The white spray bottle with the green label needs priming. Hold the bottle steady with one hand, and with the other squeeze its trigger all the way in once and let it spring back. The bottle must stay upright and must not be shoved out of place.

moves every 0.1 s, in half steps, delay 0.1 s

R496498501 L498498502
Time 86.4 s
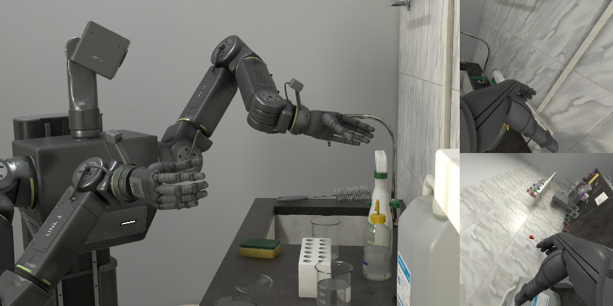C509 R485547492598483507509510401081t513490603i518589604m503590605r489590602l476588586e399606480 L566544566575535444440500420081t513510603i518411604m503410605r489410602l476412586e502505639

L512494518500508500500
L536488545502518500500
L562484575504530501500e478586614
L579484598508536499500e472610627
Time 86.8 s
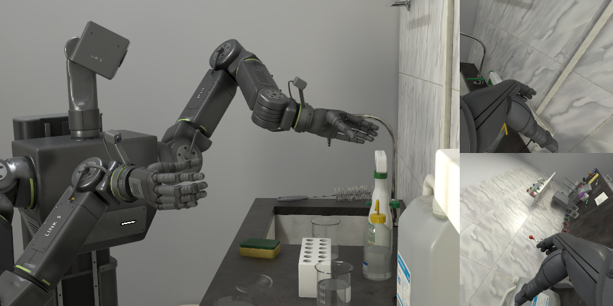C509 R485547492598483507509510401081t513490603i518589604m503590605r489590602l476588586e399605479 L569543569572536440436501423081t513510603i518411604m503410605r489410602l476412586e501507643

L583490611511540495500e465618618
R500500500 L582496617512538490500e456604595
L571502623512536484500e451592576
R496500497 L558506631513530480500e447582561
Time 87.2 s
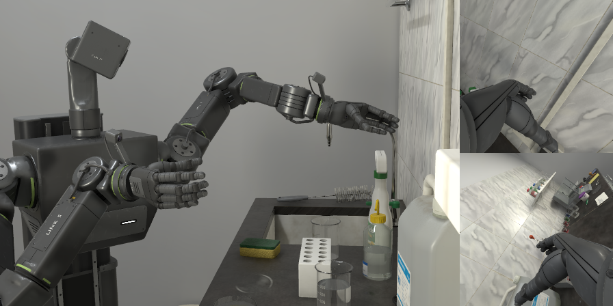C509 R486547492598483508509510401081t513490603i518589604m503590605r489590602l476588586e399605480 L583542586558538428421506439081t513510603i518411604m503410605r489410602l476412586e495524662

L543512639511528477500e441562548
L530520644509526479500
L518528644509526481500
L510534641508526485500
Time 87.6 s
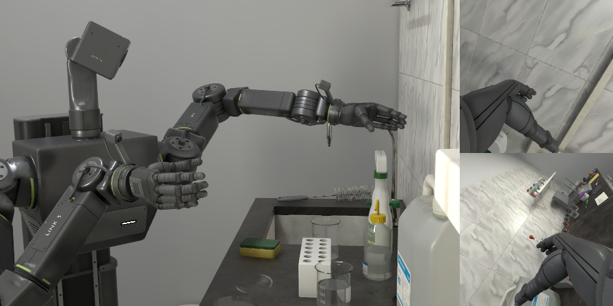C509 R485547492598483507509510401081t513490603i518589604m503590605r489590602l476588586e399606479 L590544608549536421413519454081t513510603i518411604m503410605r489410602l476412586e486535671

L503546634509530491500
L500562625508534497500
L499580607511538506500e546476476
L502598583514540512500e569502482
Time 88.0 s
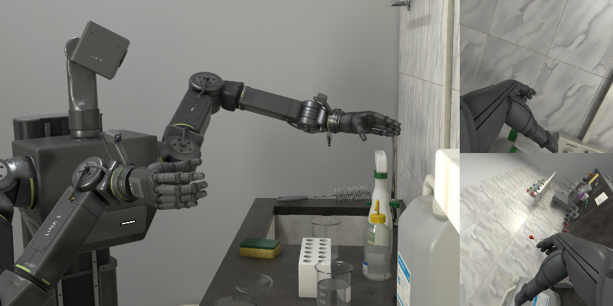C509 R485547492598483507509510401081t513490603i518589604m503590605r489590602l476588586e399606479 L592553630537538415408525471081t513510603i518411604m503410605r489410602l476412586e482527668

L506610557516542518500e588516478
L509618536517542523500e603522468
L512620518519540525500e611530461
L514618504521538525500e614538453
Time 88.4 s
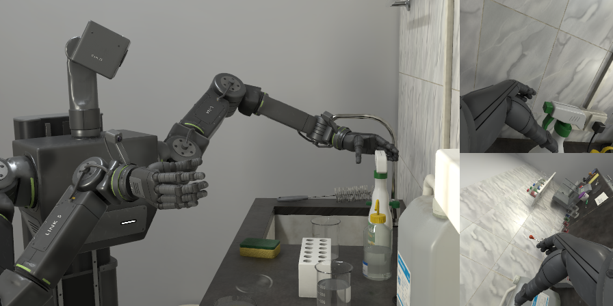C509 R485547492598483507509510401081t513490603i518589604m503590605r489590602l476588586e399606480 L593571639512548413401517495081t513510603i518411604m503410605r489410602l476412586e495528665

L513610496521534523500e601546456
L511598493519528521500
L507570495514520514500
L503540496
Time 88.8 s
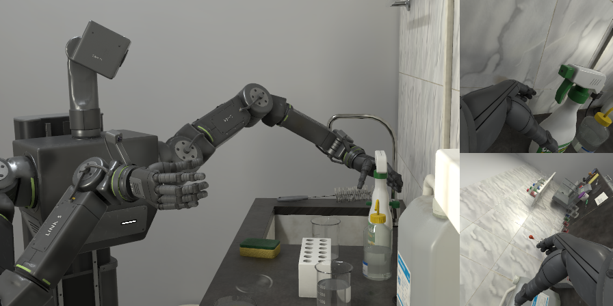C509 R486547492598483507509510401081t513490603i518589604m503590605r489590602l476588586e399606479 L594590639489557419401503515081t513510603i518411604m503410605r489410602l476412586e511535658

hold
hold
hold
hold
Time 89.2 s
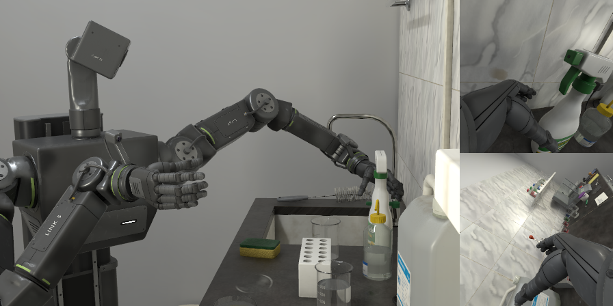C509 R485547492598483507509510401081t513490603i518589604m503590605r489590602l476588586e399606479 L595593639485559421402501518081t513510603i518411604m503410605r489410602l476412586e515538656

hold
hold
L496496501
L494496501
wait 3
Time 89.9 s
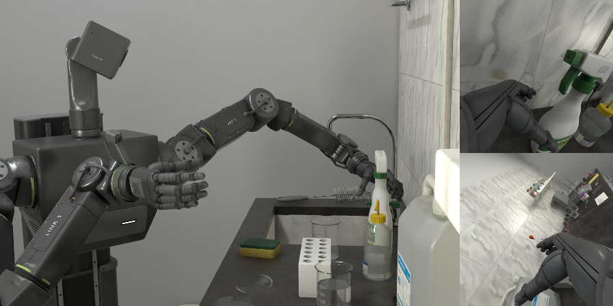C509 R485547492598483507509510401081t513490603i518589604m503590605r489590602l476588586e399606480 L594593639485559421402501518081t513510603i518411604m503410605r489410602l476412586e515538656

L495524493
L490552484
L487572466500498500500
L487572452
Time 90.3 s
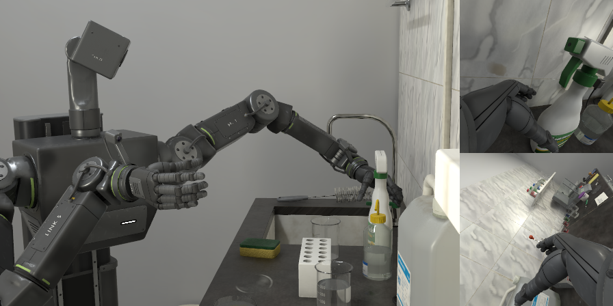C509 R485547492598483507509510401081t513490603i518589604m503590605r489590602l476588586e399606480 L594598637486559420402501518081t513510603i518411604m503410605r489410602l476412586e515539657

L484560443
L486546441
L485532447
L488522456
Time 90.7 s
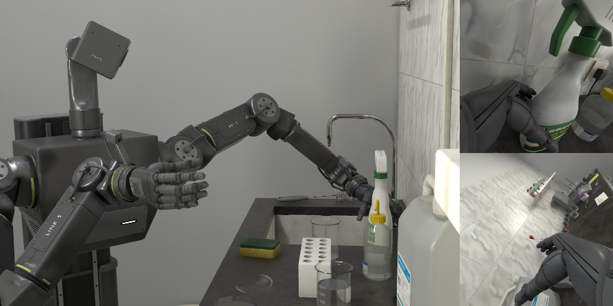C509 R485547492598483507509510401081t513490603i518589604m503590605r489590602l476588586e399606479 L592607630486559420402501517081t513510603i518411604m503410605r489410602l476412586e516541657

L492514471
hold
hold
hold
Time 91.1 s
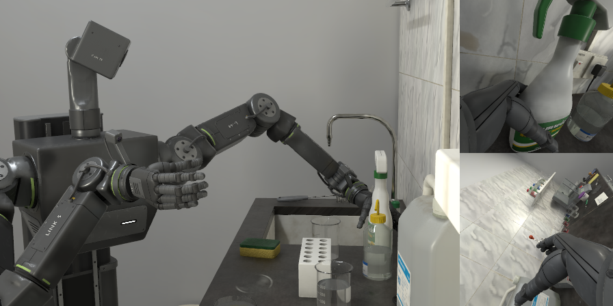C509 R485547492598483507509510401081t513490603i518589604m503590605r489590602l476588586e399606479 L591611624486559420402500517081t513510603i518411604m503410605r489410602l476412586e516542657

hold
R507496505486498496500e503512508 Lt500498501i500502501m500503500r500503500l500502501
R517494510473496494500e502520514 Lt500495501i500505501m500505500r500505500l500503502
R524492516461494492500e498518512 Lt500496501m500505500r500505500
R524490518456494494500 Lt500494500i500505500m500505500r500505500
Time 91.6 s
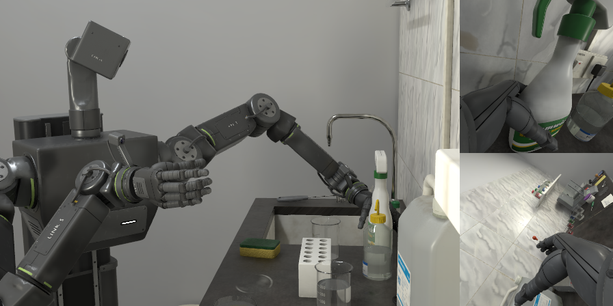C509 R487547493598483509510504401081t513490603i518589604m503590605r489590602l476588586e399607480 L591611624486559420402500517081t513508604i518413605m503413605r490413602l476414587e516542657

R524492518454494494500 Lt500494500i500505500m500505500r500505500l500503502
R524490518454496494500 Li500505500m500505500r500505500l500504502
R524490516454496494500 Lt500494500i500505500m500505500r500505500
R524490516454496494500e493486489 Lt500494500i500505500m500505500r500505500l500503501
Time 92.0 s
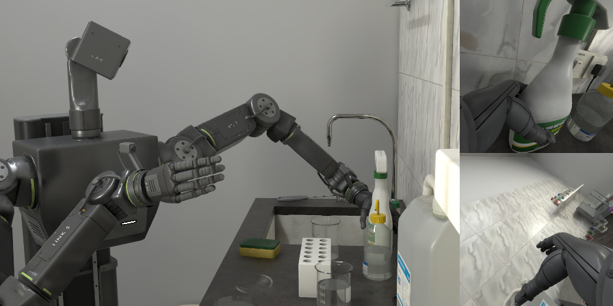C509 R492545496597483517513476404081t513490603i518589604m503590605r489590602l476588586e398608481 L591611624486559420402500517068t513501604i518421605m503420605r490420602l476418589e516542657

R524492516454496494500e494482487 Lt500494500i500505500m500505500r500505500l500503501
R522490515454498496500 Lt500494500i500505500m500505500r500505500
R522490517454498496500 Lt500495500i500505500m500505500r500505500l500505502
R522490515454498496500 Lt499500500i500505500m500505500r500505500l500510502
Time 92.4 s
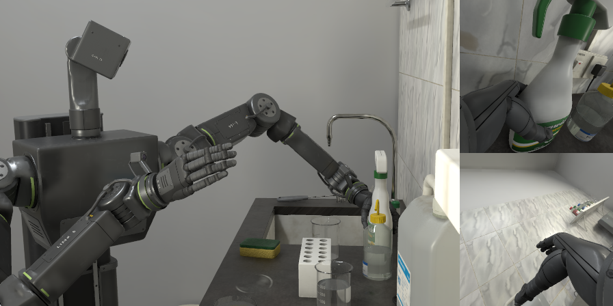C509 R496544498596484523513454412081t513490603i518589604m503590605r489590602l476588586e397605479 L591611624486559420402500517056t513495604i518426605m503425605r490425602l476421590e516542657

R522490515454498496500 Li500501500m500505500r500505500
R520490515454498496500 Lt500491500i500504500m500502500r500505500
R520490517454498498500 Lt502472496i500512499m500505499r500503500
R520490515454500498500e508474485 Lt504457488i500521497m500509498r500504500
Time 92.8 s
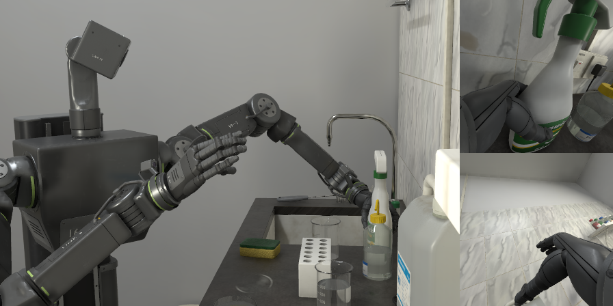C509 R501543501596489528513430429081t513490603i518589604m503590605r489590602l476588586e398603477 L591611624486559420402500518053t513494604i518429605m504429605r490430602l477431592e516542657

R520490515454500498500e510472485 Lt504454485i499523496m500511498r500505499
R520490515454500498500e512474488 Lt504455484i499525495m500513497r500506499l500501500
R520490515454500498500e512476490 Lt504455484i499526495m500514497l500503500
R520490515456500498500e513476492
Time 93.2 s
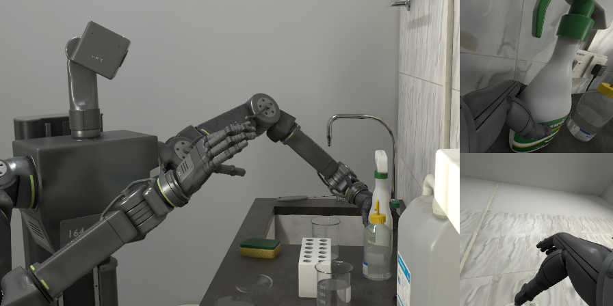C509 R504541504595496529512414450081t513490603i518589604m503590605r489590602l476588586e399598475 L591611624486559420402501518050t513491605i517429605m503429605r489429602l476431592e516542657

R520490515456500498500e515474492 Lr501507500
R520490515454500498500e515474492 L496496499
R520490515454500498500 L496482499498500502500
R518490515454500498500 L496466499
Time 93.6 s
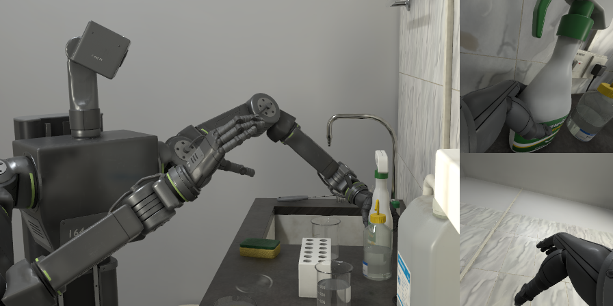C509 R508540506595502530510404474081t513490603i518589604m503590605r489590602l476588586e402594474 L591611624486559420402501517050t513491605i517429605m503429605r489430602l476433592e516542657

R518490515454500498500 L496442499496500501500
R514490514454500498500 L494420499
R514488514454502498500 L492392499496500499500
R514488514454502500500 L492376503
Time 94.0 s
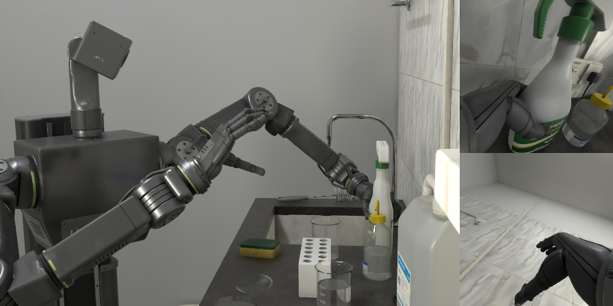C509 R512539509596509528509400500081t513490603i518589604m503590605r489590602l476588586e405591473 L591602623486558420402500517050t513491605i517429605m503429605r489430602l476433592e514537657

R516490514456502500500 L497364518
R516490514456502500500 L501362533498500500500
R518490515454500500500 L501360538
R518490515454500500500 L496360530
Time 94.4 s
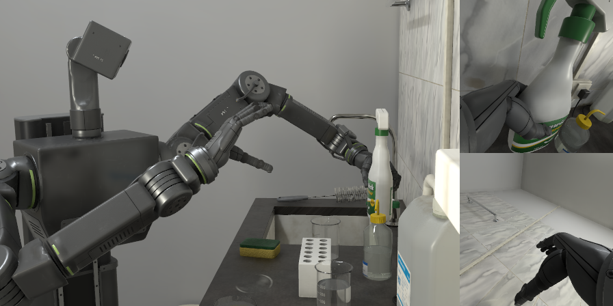C509 R516538511596515524509404525081t513490603i518589604m503590605r489590602l476588586e408585472 L591582626486557419402500517050t513491605i517429605m503429605r489430602l476433592e509527655

R516490514454500500500 L482364497
R514490514456502500500 L471374462
R514490514456502500500e526460502 L458394425
R514490514455502502500 L451416400t503455484l501502500
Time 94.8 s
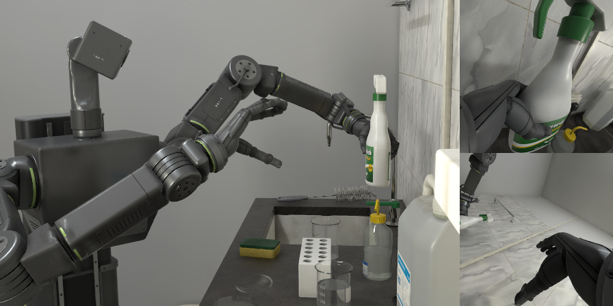C509 R520537513596521519509413549081t513490603i518589604m503590605r489590602l476588586e411580472 L589561625486557419401500517050t513491605i517429605m503429605r489430602l476433592e504516651

R516490514453502501500 L446440383
R518490515453502501500 L445460375e446466494
R518490517453500501500 L444478371e450494523
R516490516455500502500 L444488371e460512537
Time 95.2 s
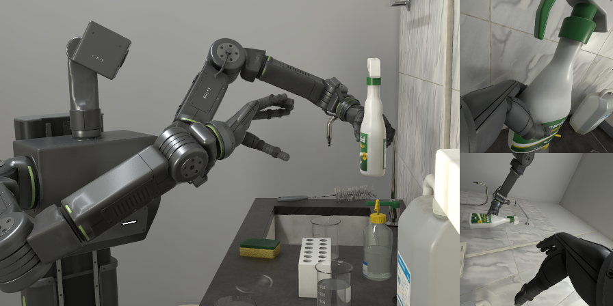C509 R523536515596526512510429570081t513490603i518589604m503590605r489590602l476588586e415572472 L581552606486557419401500517050t512491605i517429605m503429605r489429602l476433592e495506646

R516490518455502504500 L444496371e478512527
R516490518455502504500 L444504369e492506511
R516490514453502503500 L444512369
R516490514453502503500 L444518369l499502500
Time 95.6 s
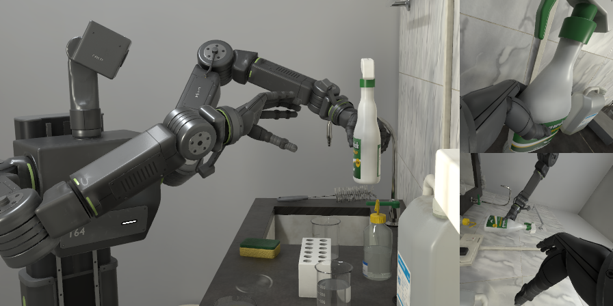C509 R526534518595530504512449585081t513490603i518589604m503590605r489590602l476588586e418564473 L573552584486557419401500517050t511491605i517429605m503429605r489429602l476432592e489507650

R516490516455502504500 L445524371
R516490516455502504500 L447528371
R516490518455502506500 L447534373t505455484l500503500
R516490516455502506500 L447538373
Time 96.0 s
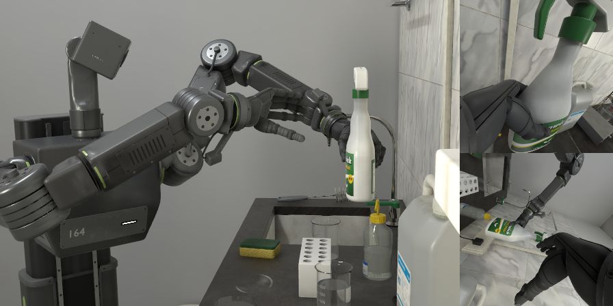C509 R530534520595532496513470595081t513490603i518589604m503590605r489590602l476588586e422554476 L566556565486557419401500517050t511491605i517429605m503429605r489429602l475433592e493506648

R518490517455502506500 L447542373e597552483
R516490516454502508500 L449548376e616576482
R518490519454504508500 L450556382l501501500e625594473
R518490519454504508500 L453562388
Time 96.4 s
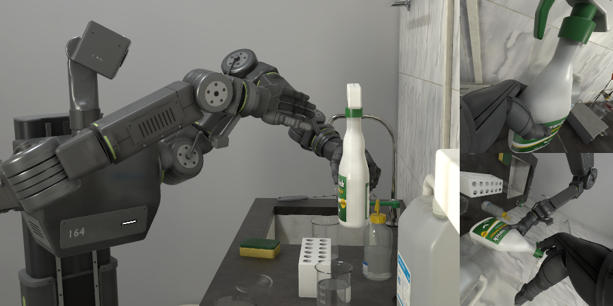C509 R534532522593533486515499599081t513490603i518589604m503590605r489590602l476588586e425544480 L557565542486557419402500517050t512491605i517429605m503429605r489429602l475433592e507513645

R518490519456504508500 L461562406
R514492516458504508500 L470556427
R509494511469502506500e517456537 L482538457
Re509474521 L491518480r500506499l500503501
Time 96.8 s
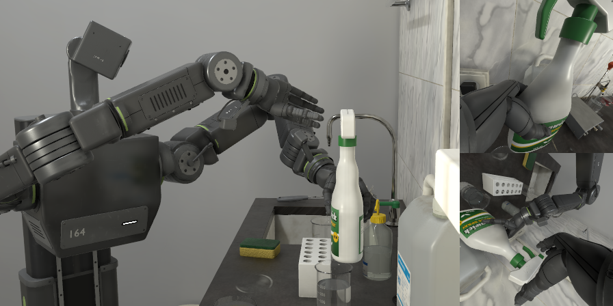C509 R537531524591533476516524596081t513490603i518589604m503590605r489590602l476588586e429535487 L551576526486557419402500518050t511491605i517429605m503429605r489429602l476432591e525528638

hold
hold
hold
Lt506455484i501526495r501507499l500501500
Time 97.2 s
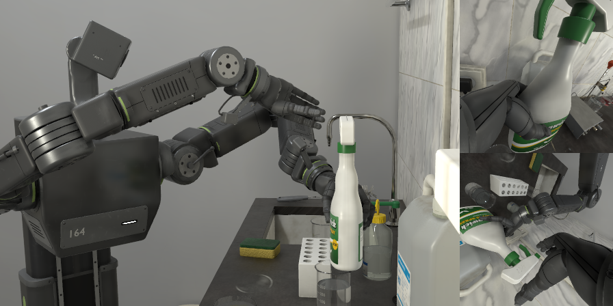C509 R538531525591532474516529594081t513490603i518589604m503590605r489590602l476588586e430532489 L551577525486557419401500517050t511491605i516429605m502429605r489429602l475433592e529533636

R496498501
hold
R492496503
R490496503
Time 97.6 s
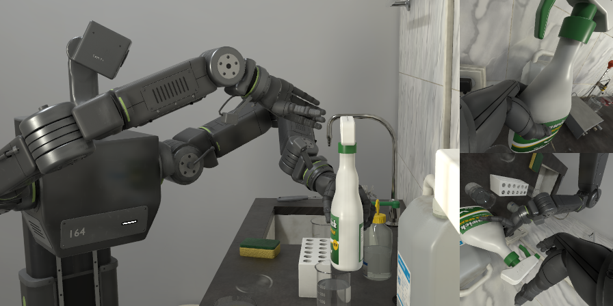C509 R538531525591532474516529594081t513490603i518589604m503590605r489590602l476588586e430532489 L551577525486557419402500517050t512491605i517429605m503429605r489430602l476433592e529533636

R492496503
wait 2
Ri500501500
Rt500496499i500505498m500502499r500501500
Rt500489494i500512493m500509495r500506497l500502498
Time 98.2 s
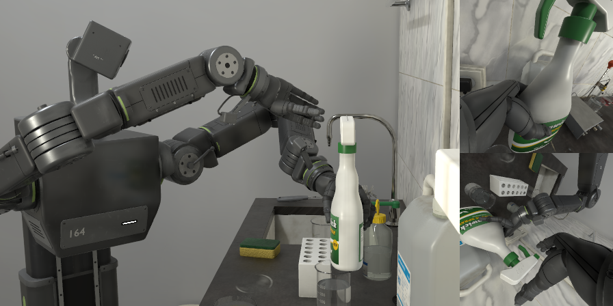C509 R537531525591532474516529594081t513490603i518589604m503590605r489590602l476588586e430531489 L551577525486557419401500517050t512491605i517429605m503429605r489430602l476433592e529533636

Rt499484490i500517490m500515491r500511494l500506496
Rt499484488i500516488m500515489r500517488l498513490
Rt499489491i500512490m500511492r500513491l498514487
Ri500508492m500508494
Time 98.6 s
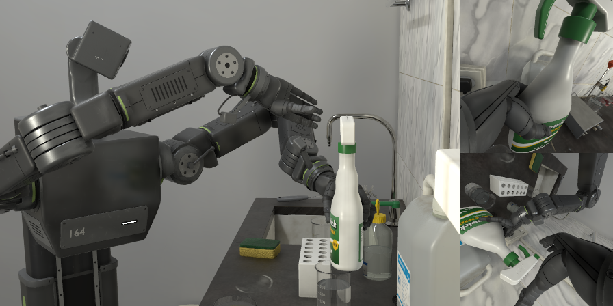C509 R537531525591532474516529594081t512475595i518604597m503603597r489601596l476593582e430531489 L551577525486557419402500517050t512491605i517429605m503429605r489430602l476433592e529533636

Rt501497497i500503496r500505495
hold
R500504500t501503503i500493505m500495504r500495504l501499501
R520522499500500502500t500505504i500495504r500496504e518504517
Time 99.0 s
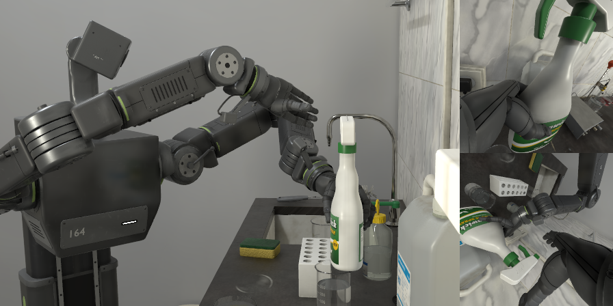C509 R537531525591532474516529594081t512469589i518610590m503610592r489609589l475601575e430531489 L551577525486557419401500517050t512491605i517429605m503429605r489430602l476433592e529533636

R541540496498498502500t500504504i500496504m500494504r500495504e529504526
R553548493t500503503i500497503m500497502r500497502e534504533
R554546491t500502502m500498501l500501499e535508535
R548538489t500502502e536514533
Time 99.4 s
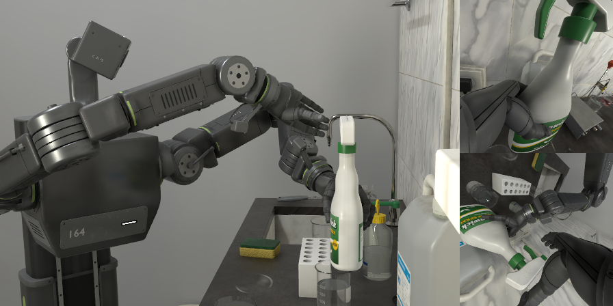C509 R543536524591533475515530594081t512473594i518605594m503604596r489605593l476599577e433532492 L551577525486557419401500517050t512491605i517429605m503429605r489430602l476433592e529533636

R536528489t500502501i500497502m500498501e533522527
R521516493t500499499i500500499m500500501
Rt500501500i500500499 Lm501513498l501502500
Ri500501499
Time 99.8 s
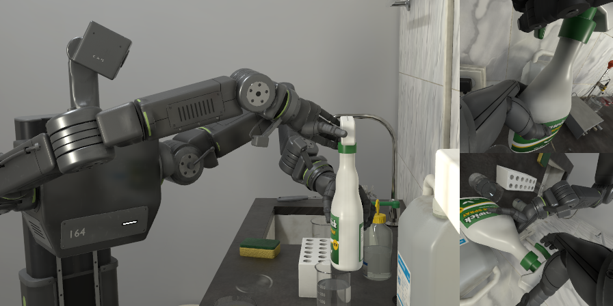C509 R550541523591533475515530594081t513476595i518602596m503603597r489603594l476600576e438534496 L551577525486557419401500517050t512491605i517429605m503429605r489430602l476433592e529533636

hold
hold
Rm500497501r500499501l500498501
Rt500505503i500496503m500493504r500495503l500495504
Rr500495503l500495504
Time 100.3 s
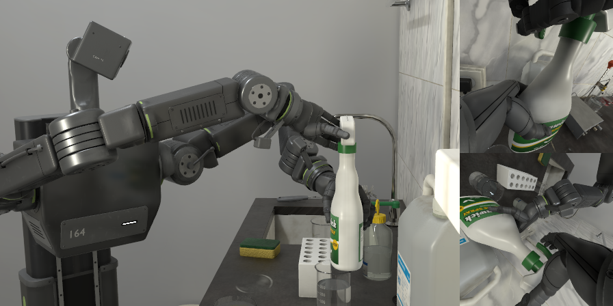C509 R551542522591533475515530594081t513477595i518603595m503603598r489603594l476599577e438535497 L551577525486557419402500517050t512491605i518429605m503429605r489430602l476433592e529533636

Rt500504503i500495503m500495503r500495503l500495504
Ri500495503m500495503r500496503l500495504
Rt500501501i500495503m500495503r500496503
Rt500502501m500495503r500496503
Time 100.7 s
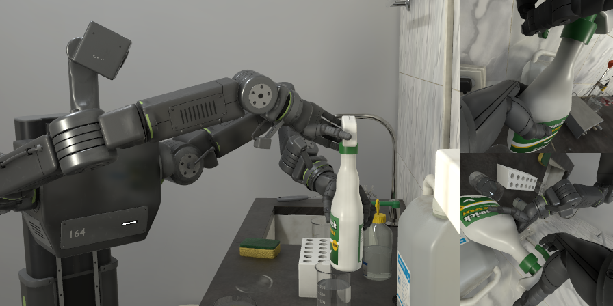C509 R551542522591533475515530594081t513481599i518597599m503596602r490597598l477591584e438535497 L551578525486557419402500517050t513491605i518429605m503429605r489430602l476433592e529533636

Rt500503501i500496502m500495502r500495503
Rt500504502i500496502m500495501r500494502
Rt500504503i500497503m500495501r500494502
Rt500504502i500497502m500495500r500495501
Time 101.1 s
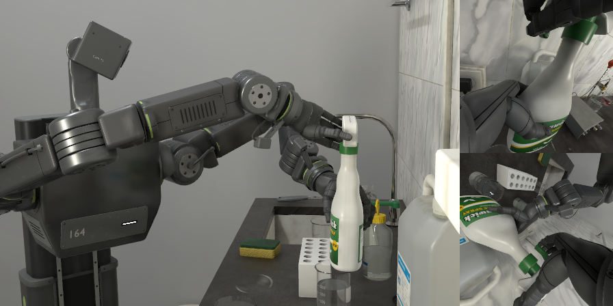C509 R551542522591533475515530594081t512484600i517592602m503589605r490592601l476589585e438535497 L551578525486557419402500517050t513491605i518429605m503429605r489430602l476433592e529533636

Rt500505502i500497502m500494500r500494500
Rt500503501i500496502m500499500
Rt500516505i500495502m500497501l500499501
Rt501533506i500486504m500492501l500498501
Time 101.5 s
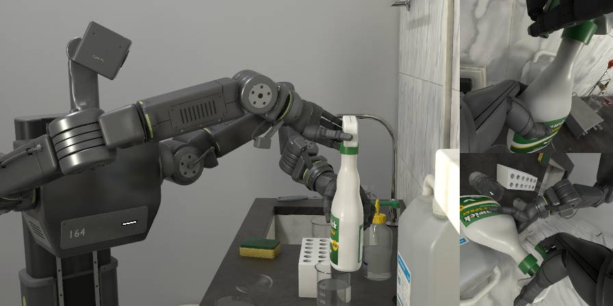C509 R551542522591533475515530594081t512485601i517591603m503586605r490585602l476589585e438535497 L551578525486557419401500517050t513491605i518429605m503429605r489430602l476433592e529533636

Rt502549502i500476504m500485501l500497502
Rt503548500i499475504m500484500 Lt503455483m502514497r501506500l499502500
Rt506547498i498475503m500481499r500498500l499495503
Rt509543496m500480498r500496500l498494503
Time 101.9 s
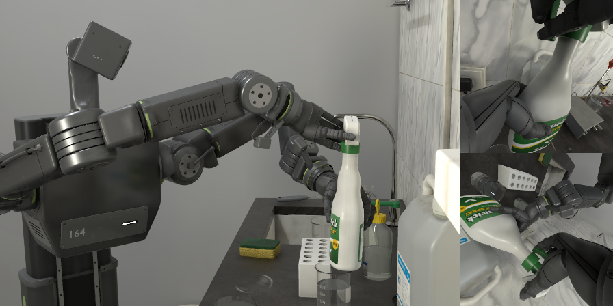C509 R551542522591533474515531594072t507499605i519583606m504585606r490584602l478589585e438534497 L551578525486557419401500517050t514491605i517429605m503429605r489430602l476433592e529533636

Rt510543496i497478502r500493501
Rt510543496r500493501l497497502
Rt510543496i497478502l497499501
hold
Rt507529501i498486502m500487500r500497500l498498501 Lt502456483i499527494l501502500
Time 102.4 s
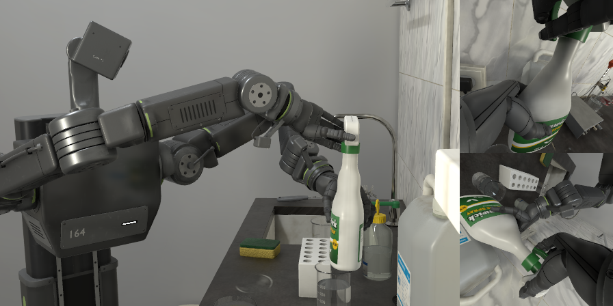C509 R551542522591533474515532594072t509499605i519582606m504583606r490581602l477587586e438534497 L551578525486557419402500517050t513491605i517429605m504429605r489430602l475433592e529533636

R493496505t501507501i499497501m500497500r500499500l499500500
Rt499499500i500501500m500501500r500501500l500502499
R491496505t499500500i500501500m500502500r500502500
R492496503t499502500i500499500m500501500r500503500l499503498
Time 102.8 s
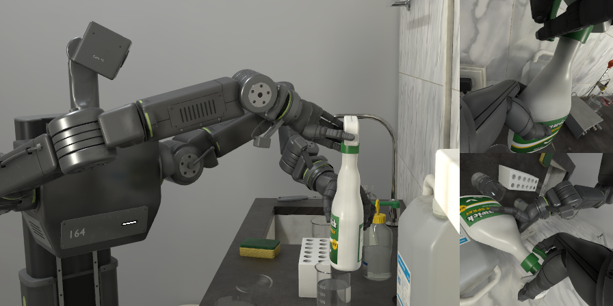C509 R551542522591533475515531594079t510494604i519586605m503585606r490581602l478586587e438534497 L551577525485557419402500517050t513491604i516429605m504429605r489430602l476433592e529533636

R492496503t499504501i500498501m501501500r500504500
R490494503t500499499i500504498m501506498r500510499l498507495
R485494504t501490495i500511493m501513494r500515495l497515488
R477490505t506484490i499515489m500516491r500516492l495518483
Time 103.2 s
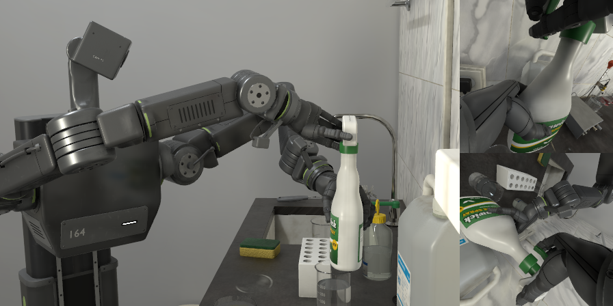C509 R550542523591533475515530594081t511490603i519591604m504589605r490586602l479587586e437534496 L551577525486557419402500517050t512491604i516429605m504429605r489430602l476433592e529533636

R469480508t504485491i499515488m500511493l497511489
R458468510t502493496i499505496r500507496l499504496 L495490505
R445452506i500499501l500500501 L498478514
R433442503l500499502e450448483 L502464527t505455484i501525495m500513497l501503500
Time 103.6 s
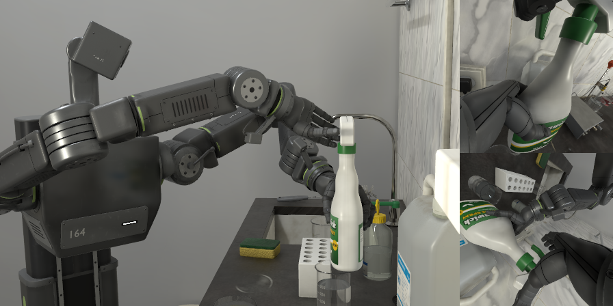C509 R547540523591533475515530594081t515475595i518606593m504603597r490601595l475602574e434531494 L551578525486557419402500517050t511492604i516430605m504429605r489429602l476433592e529533637

R421434499t498501499l501498502e438444481 L508452542
R416436496 L514446559
R418448494 L523442578
R424462495 L531438595
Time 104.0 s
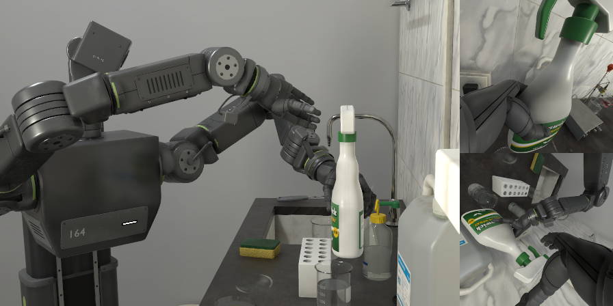C509 R536530523591532475516530594081t513475595i518603595m504604596r490604594l476599576e424523491 L553572530486557419402500518050t511492604i517430605m503429605r489429602l476433591e523527641

R438474495 L537438610
R452482497 L540440621
L541444627e393418497
R484494500 L542448629e411434489
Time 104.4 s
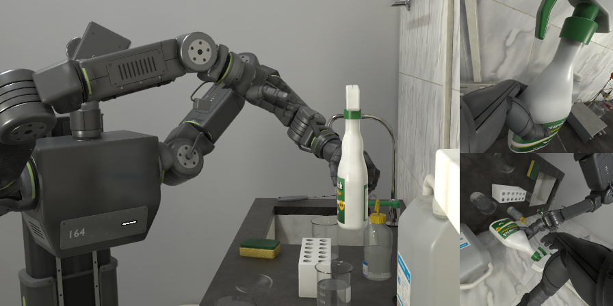C509 R526525523591533475515530594081t512476595i518603596m504604596r490604594l476599577e416519487 L558564544485557419402500518050t511492604i517430605m503429605r489429602l476433591e505513646

L544452629500500500500t506455484e432460498
L544458629500500500500e452486511
L542462631e467504522
L542468631e480512525
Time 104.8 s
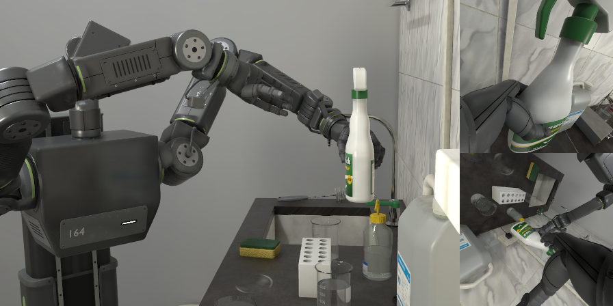C509 R524524522591533475515530594081t512476595i518603596m504604596r490604594l476599577e414518486 L566556567486556418402501518050t511492604i517430605m503429605r489429602l476433591e492505647

L544474631
L544478631
L546486632
L546494632
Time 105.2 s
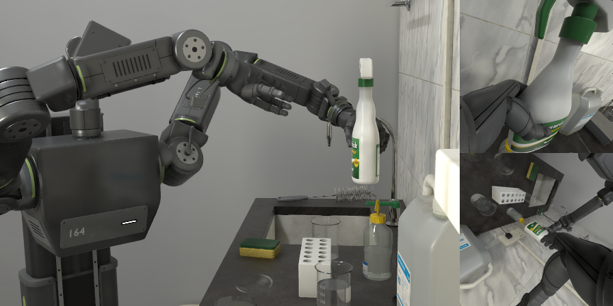C509 R524524523591533475515530594081t512476595i518603596m504604596r490604594l476599577e414518486 L574552588485556418402500518050t512492604i517430605m503429605r489429602l476433591e489508651

L546504630500500500500e536524505
L547514628e549524497
L547530624t506455484l500502501e562528493
L544546615500502498500e570538494
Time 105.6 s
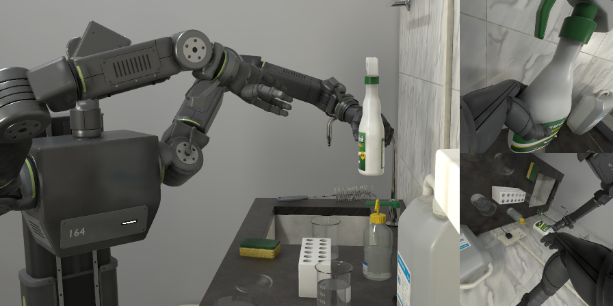C509 R524524523591533475515530594081t512476595i518603596m504604596r490604594l476599577e414519486 L581552607485555418402500518050t512492604i517430605m503429605r489429602l476433591e493511653

L541572599l500503500e576548495
L533592577l500502500e571556500
L521612539
L507622505
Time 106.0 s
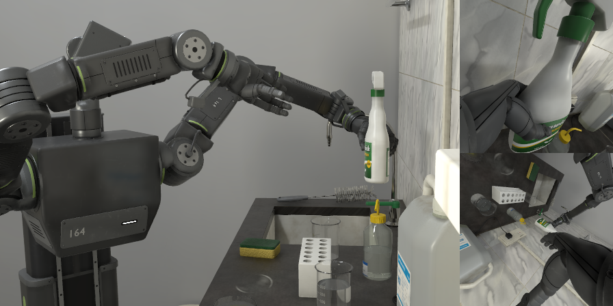C509 R524524523591533475515530594081t512476595i518603596m504604596r490604594l476599577e414519486 L590563626485555418402501519050t512492604i517430605m503429605r489430602l476433592e504518652

L496626473
L491624460
L492620469
L496612483
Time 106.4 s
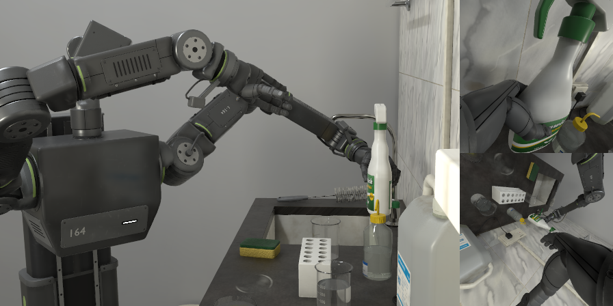C509 R524524523591533475515530594081t512476595i518603596m504604596r490604594l476599577e414518486 L591584625485555418402501519050t512492604i517429605m503429605r489430602l476433592e510527655

L498596498502500500500
L497580504504500499500
L497562504
L496548501
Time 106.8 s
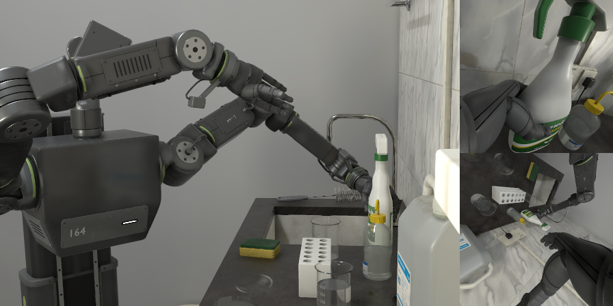C509 R524524523591533475515530594081t512476595i518603596m504604596r490604594l476599577e414518486 L591601623485556418402501519050t512492604i517429605m503429605r489430602l476433592e515536656

L496536501i500526495l501503500
L496528501502500500500
L496514501
hold
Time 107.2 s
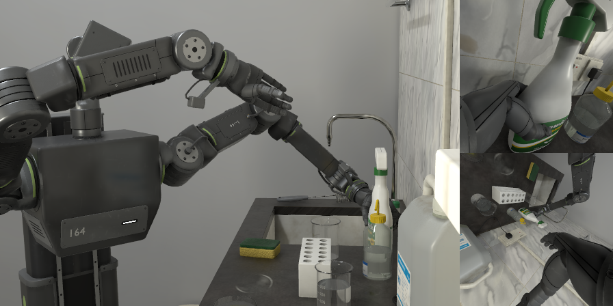C509 R524524522591533475515530594081t512476595i518603596m504604596r490604594l476599577e414518486 L591609623485557419402501519050t512492604i517430605m503429605r489430602l476433592e517540656

hold
L496494501
hold
hold
hold
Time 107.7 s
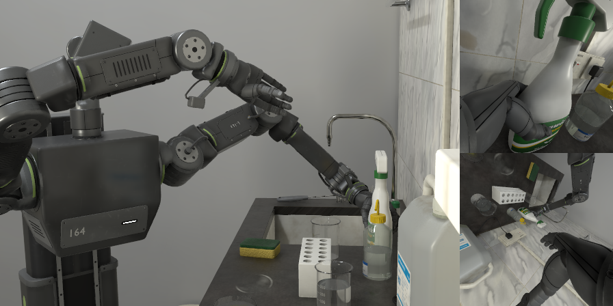C509 R524524522591533475515530594081t512476595i518603596m504604596r490604594l476599577e414518486 L591611623485557419402501519050t513492604i517430605m503429605r489430602l476433592e517541655

L496496501t503468493i500517498m501509499r500504500l500501500
Lt501492500i500504500m500502500r500501500
Lt500501500i500499500m500499500r500499500l500499500
L497496504t500501500i500498500m500498500r500498500l500498500
Lt500501500i500498500m500498500r500497500
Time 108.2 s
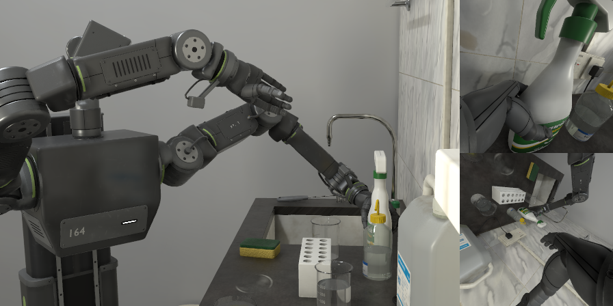C509 R524524522591533475515530594081t512476595i518603596m504604596r490604594l476599577e414518486 L591610623485557419402501519053t512494604i517429605m503429605r489429602l476433592e517541655

Lt501501500i500497500m500497500r500497500l500497500
L497498504t501506499i500494500m500494500r500494500l500492500
L499496504t500510499i500489500m500489500r500489500l500489498
L499494510t500512500i500486499m500485500r500486500l501488496
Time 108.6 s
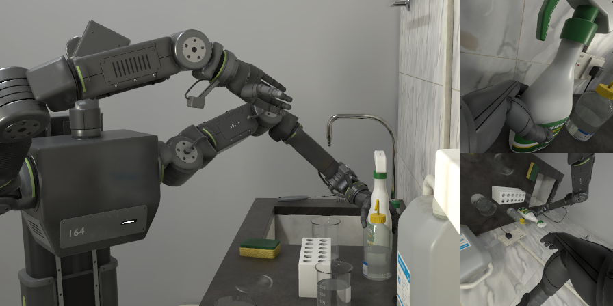C509 R524524523591533475515530594081t512476595i518603596m504604596r490604594l476599577e414518486 L591610624485557419402501519062t513498604i517423605m503424605r489424602l476426592e518541655

L500488516t500511500r501490500l501491496
L502484531r500493500
L504476543l500494497
L508470558t500501500m501500500r500499500
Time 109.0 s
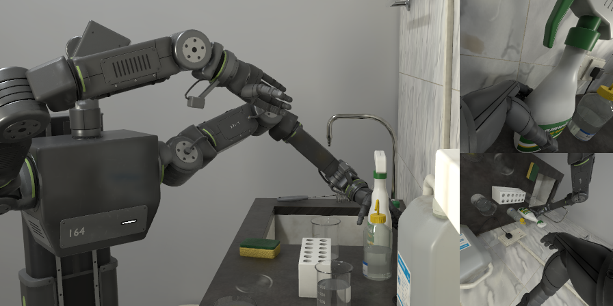C509 R524524522591533475515530594081t512476595i518603596m504604596r490604594l476599577e414518486 L592609627485557419402501519081t513510603i517411604m503410605r489411603l477415587e518541655

L509466566m500501500
L509466566
L506470557
L503480539
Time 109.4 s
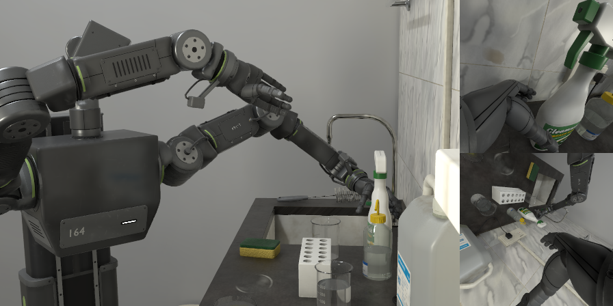C509 R524524523591533475515530594081t512476595i518603596m504604596r490604594l476599577e414518486 L593604636485557419402501519081t513511603i517411604m503411605r489410603l477412586e518542655

hold
hold
L498496502
hold
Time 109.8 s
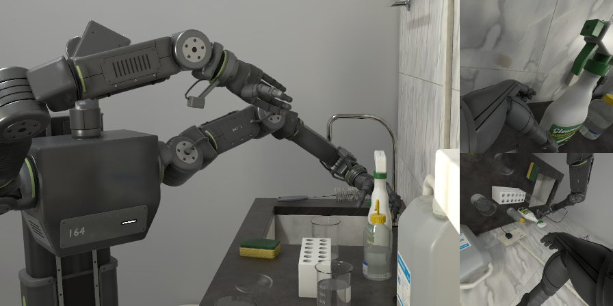C509 R524524522591533475515530594081t512476595i518603596m504604596r490604594l476599577e414518486 L594602641485557419402501519081t513510603i517411604m503411605r489410603l477412586e519543655

hold
hold
hold
hold
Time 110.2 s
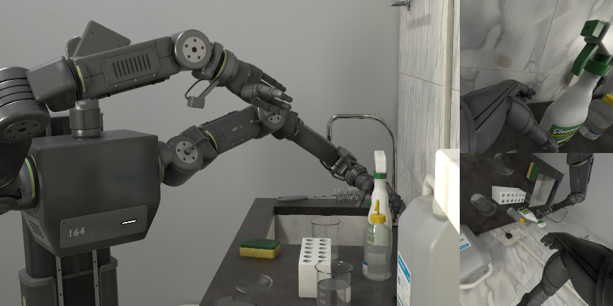C509 R524524522591533475515530594081t512476595i518603596m504604596r490604594l476599577e414518486 L594602641485557419402501519081t513510603i517411604m503411605r489410603l477412586e519543655

hold
hold
hold
hold
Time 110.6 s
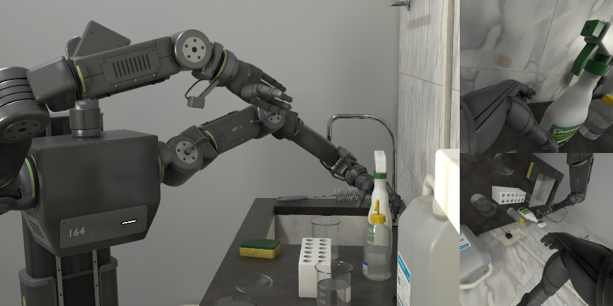C509 R524524522591533475515530594081t512476595i518603596m504604596r490604594l476599577e414518486 L594602641485557419402501519081t513510603i517411604m503411605r489410603l477412586e519543655

done
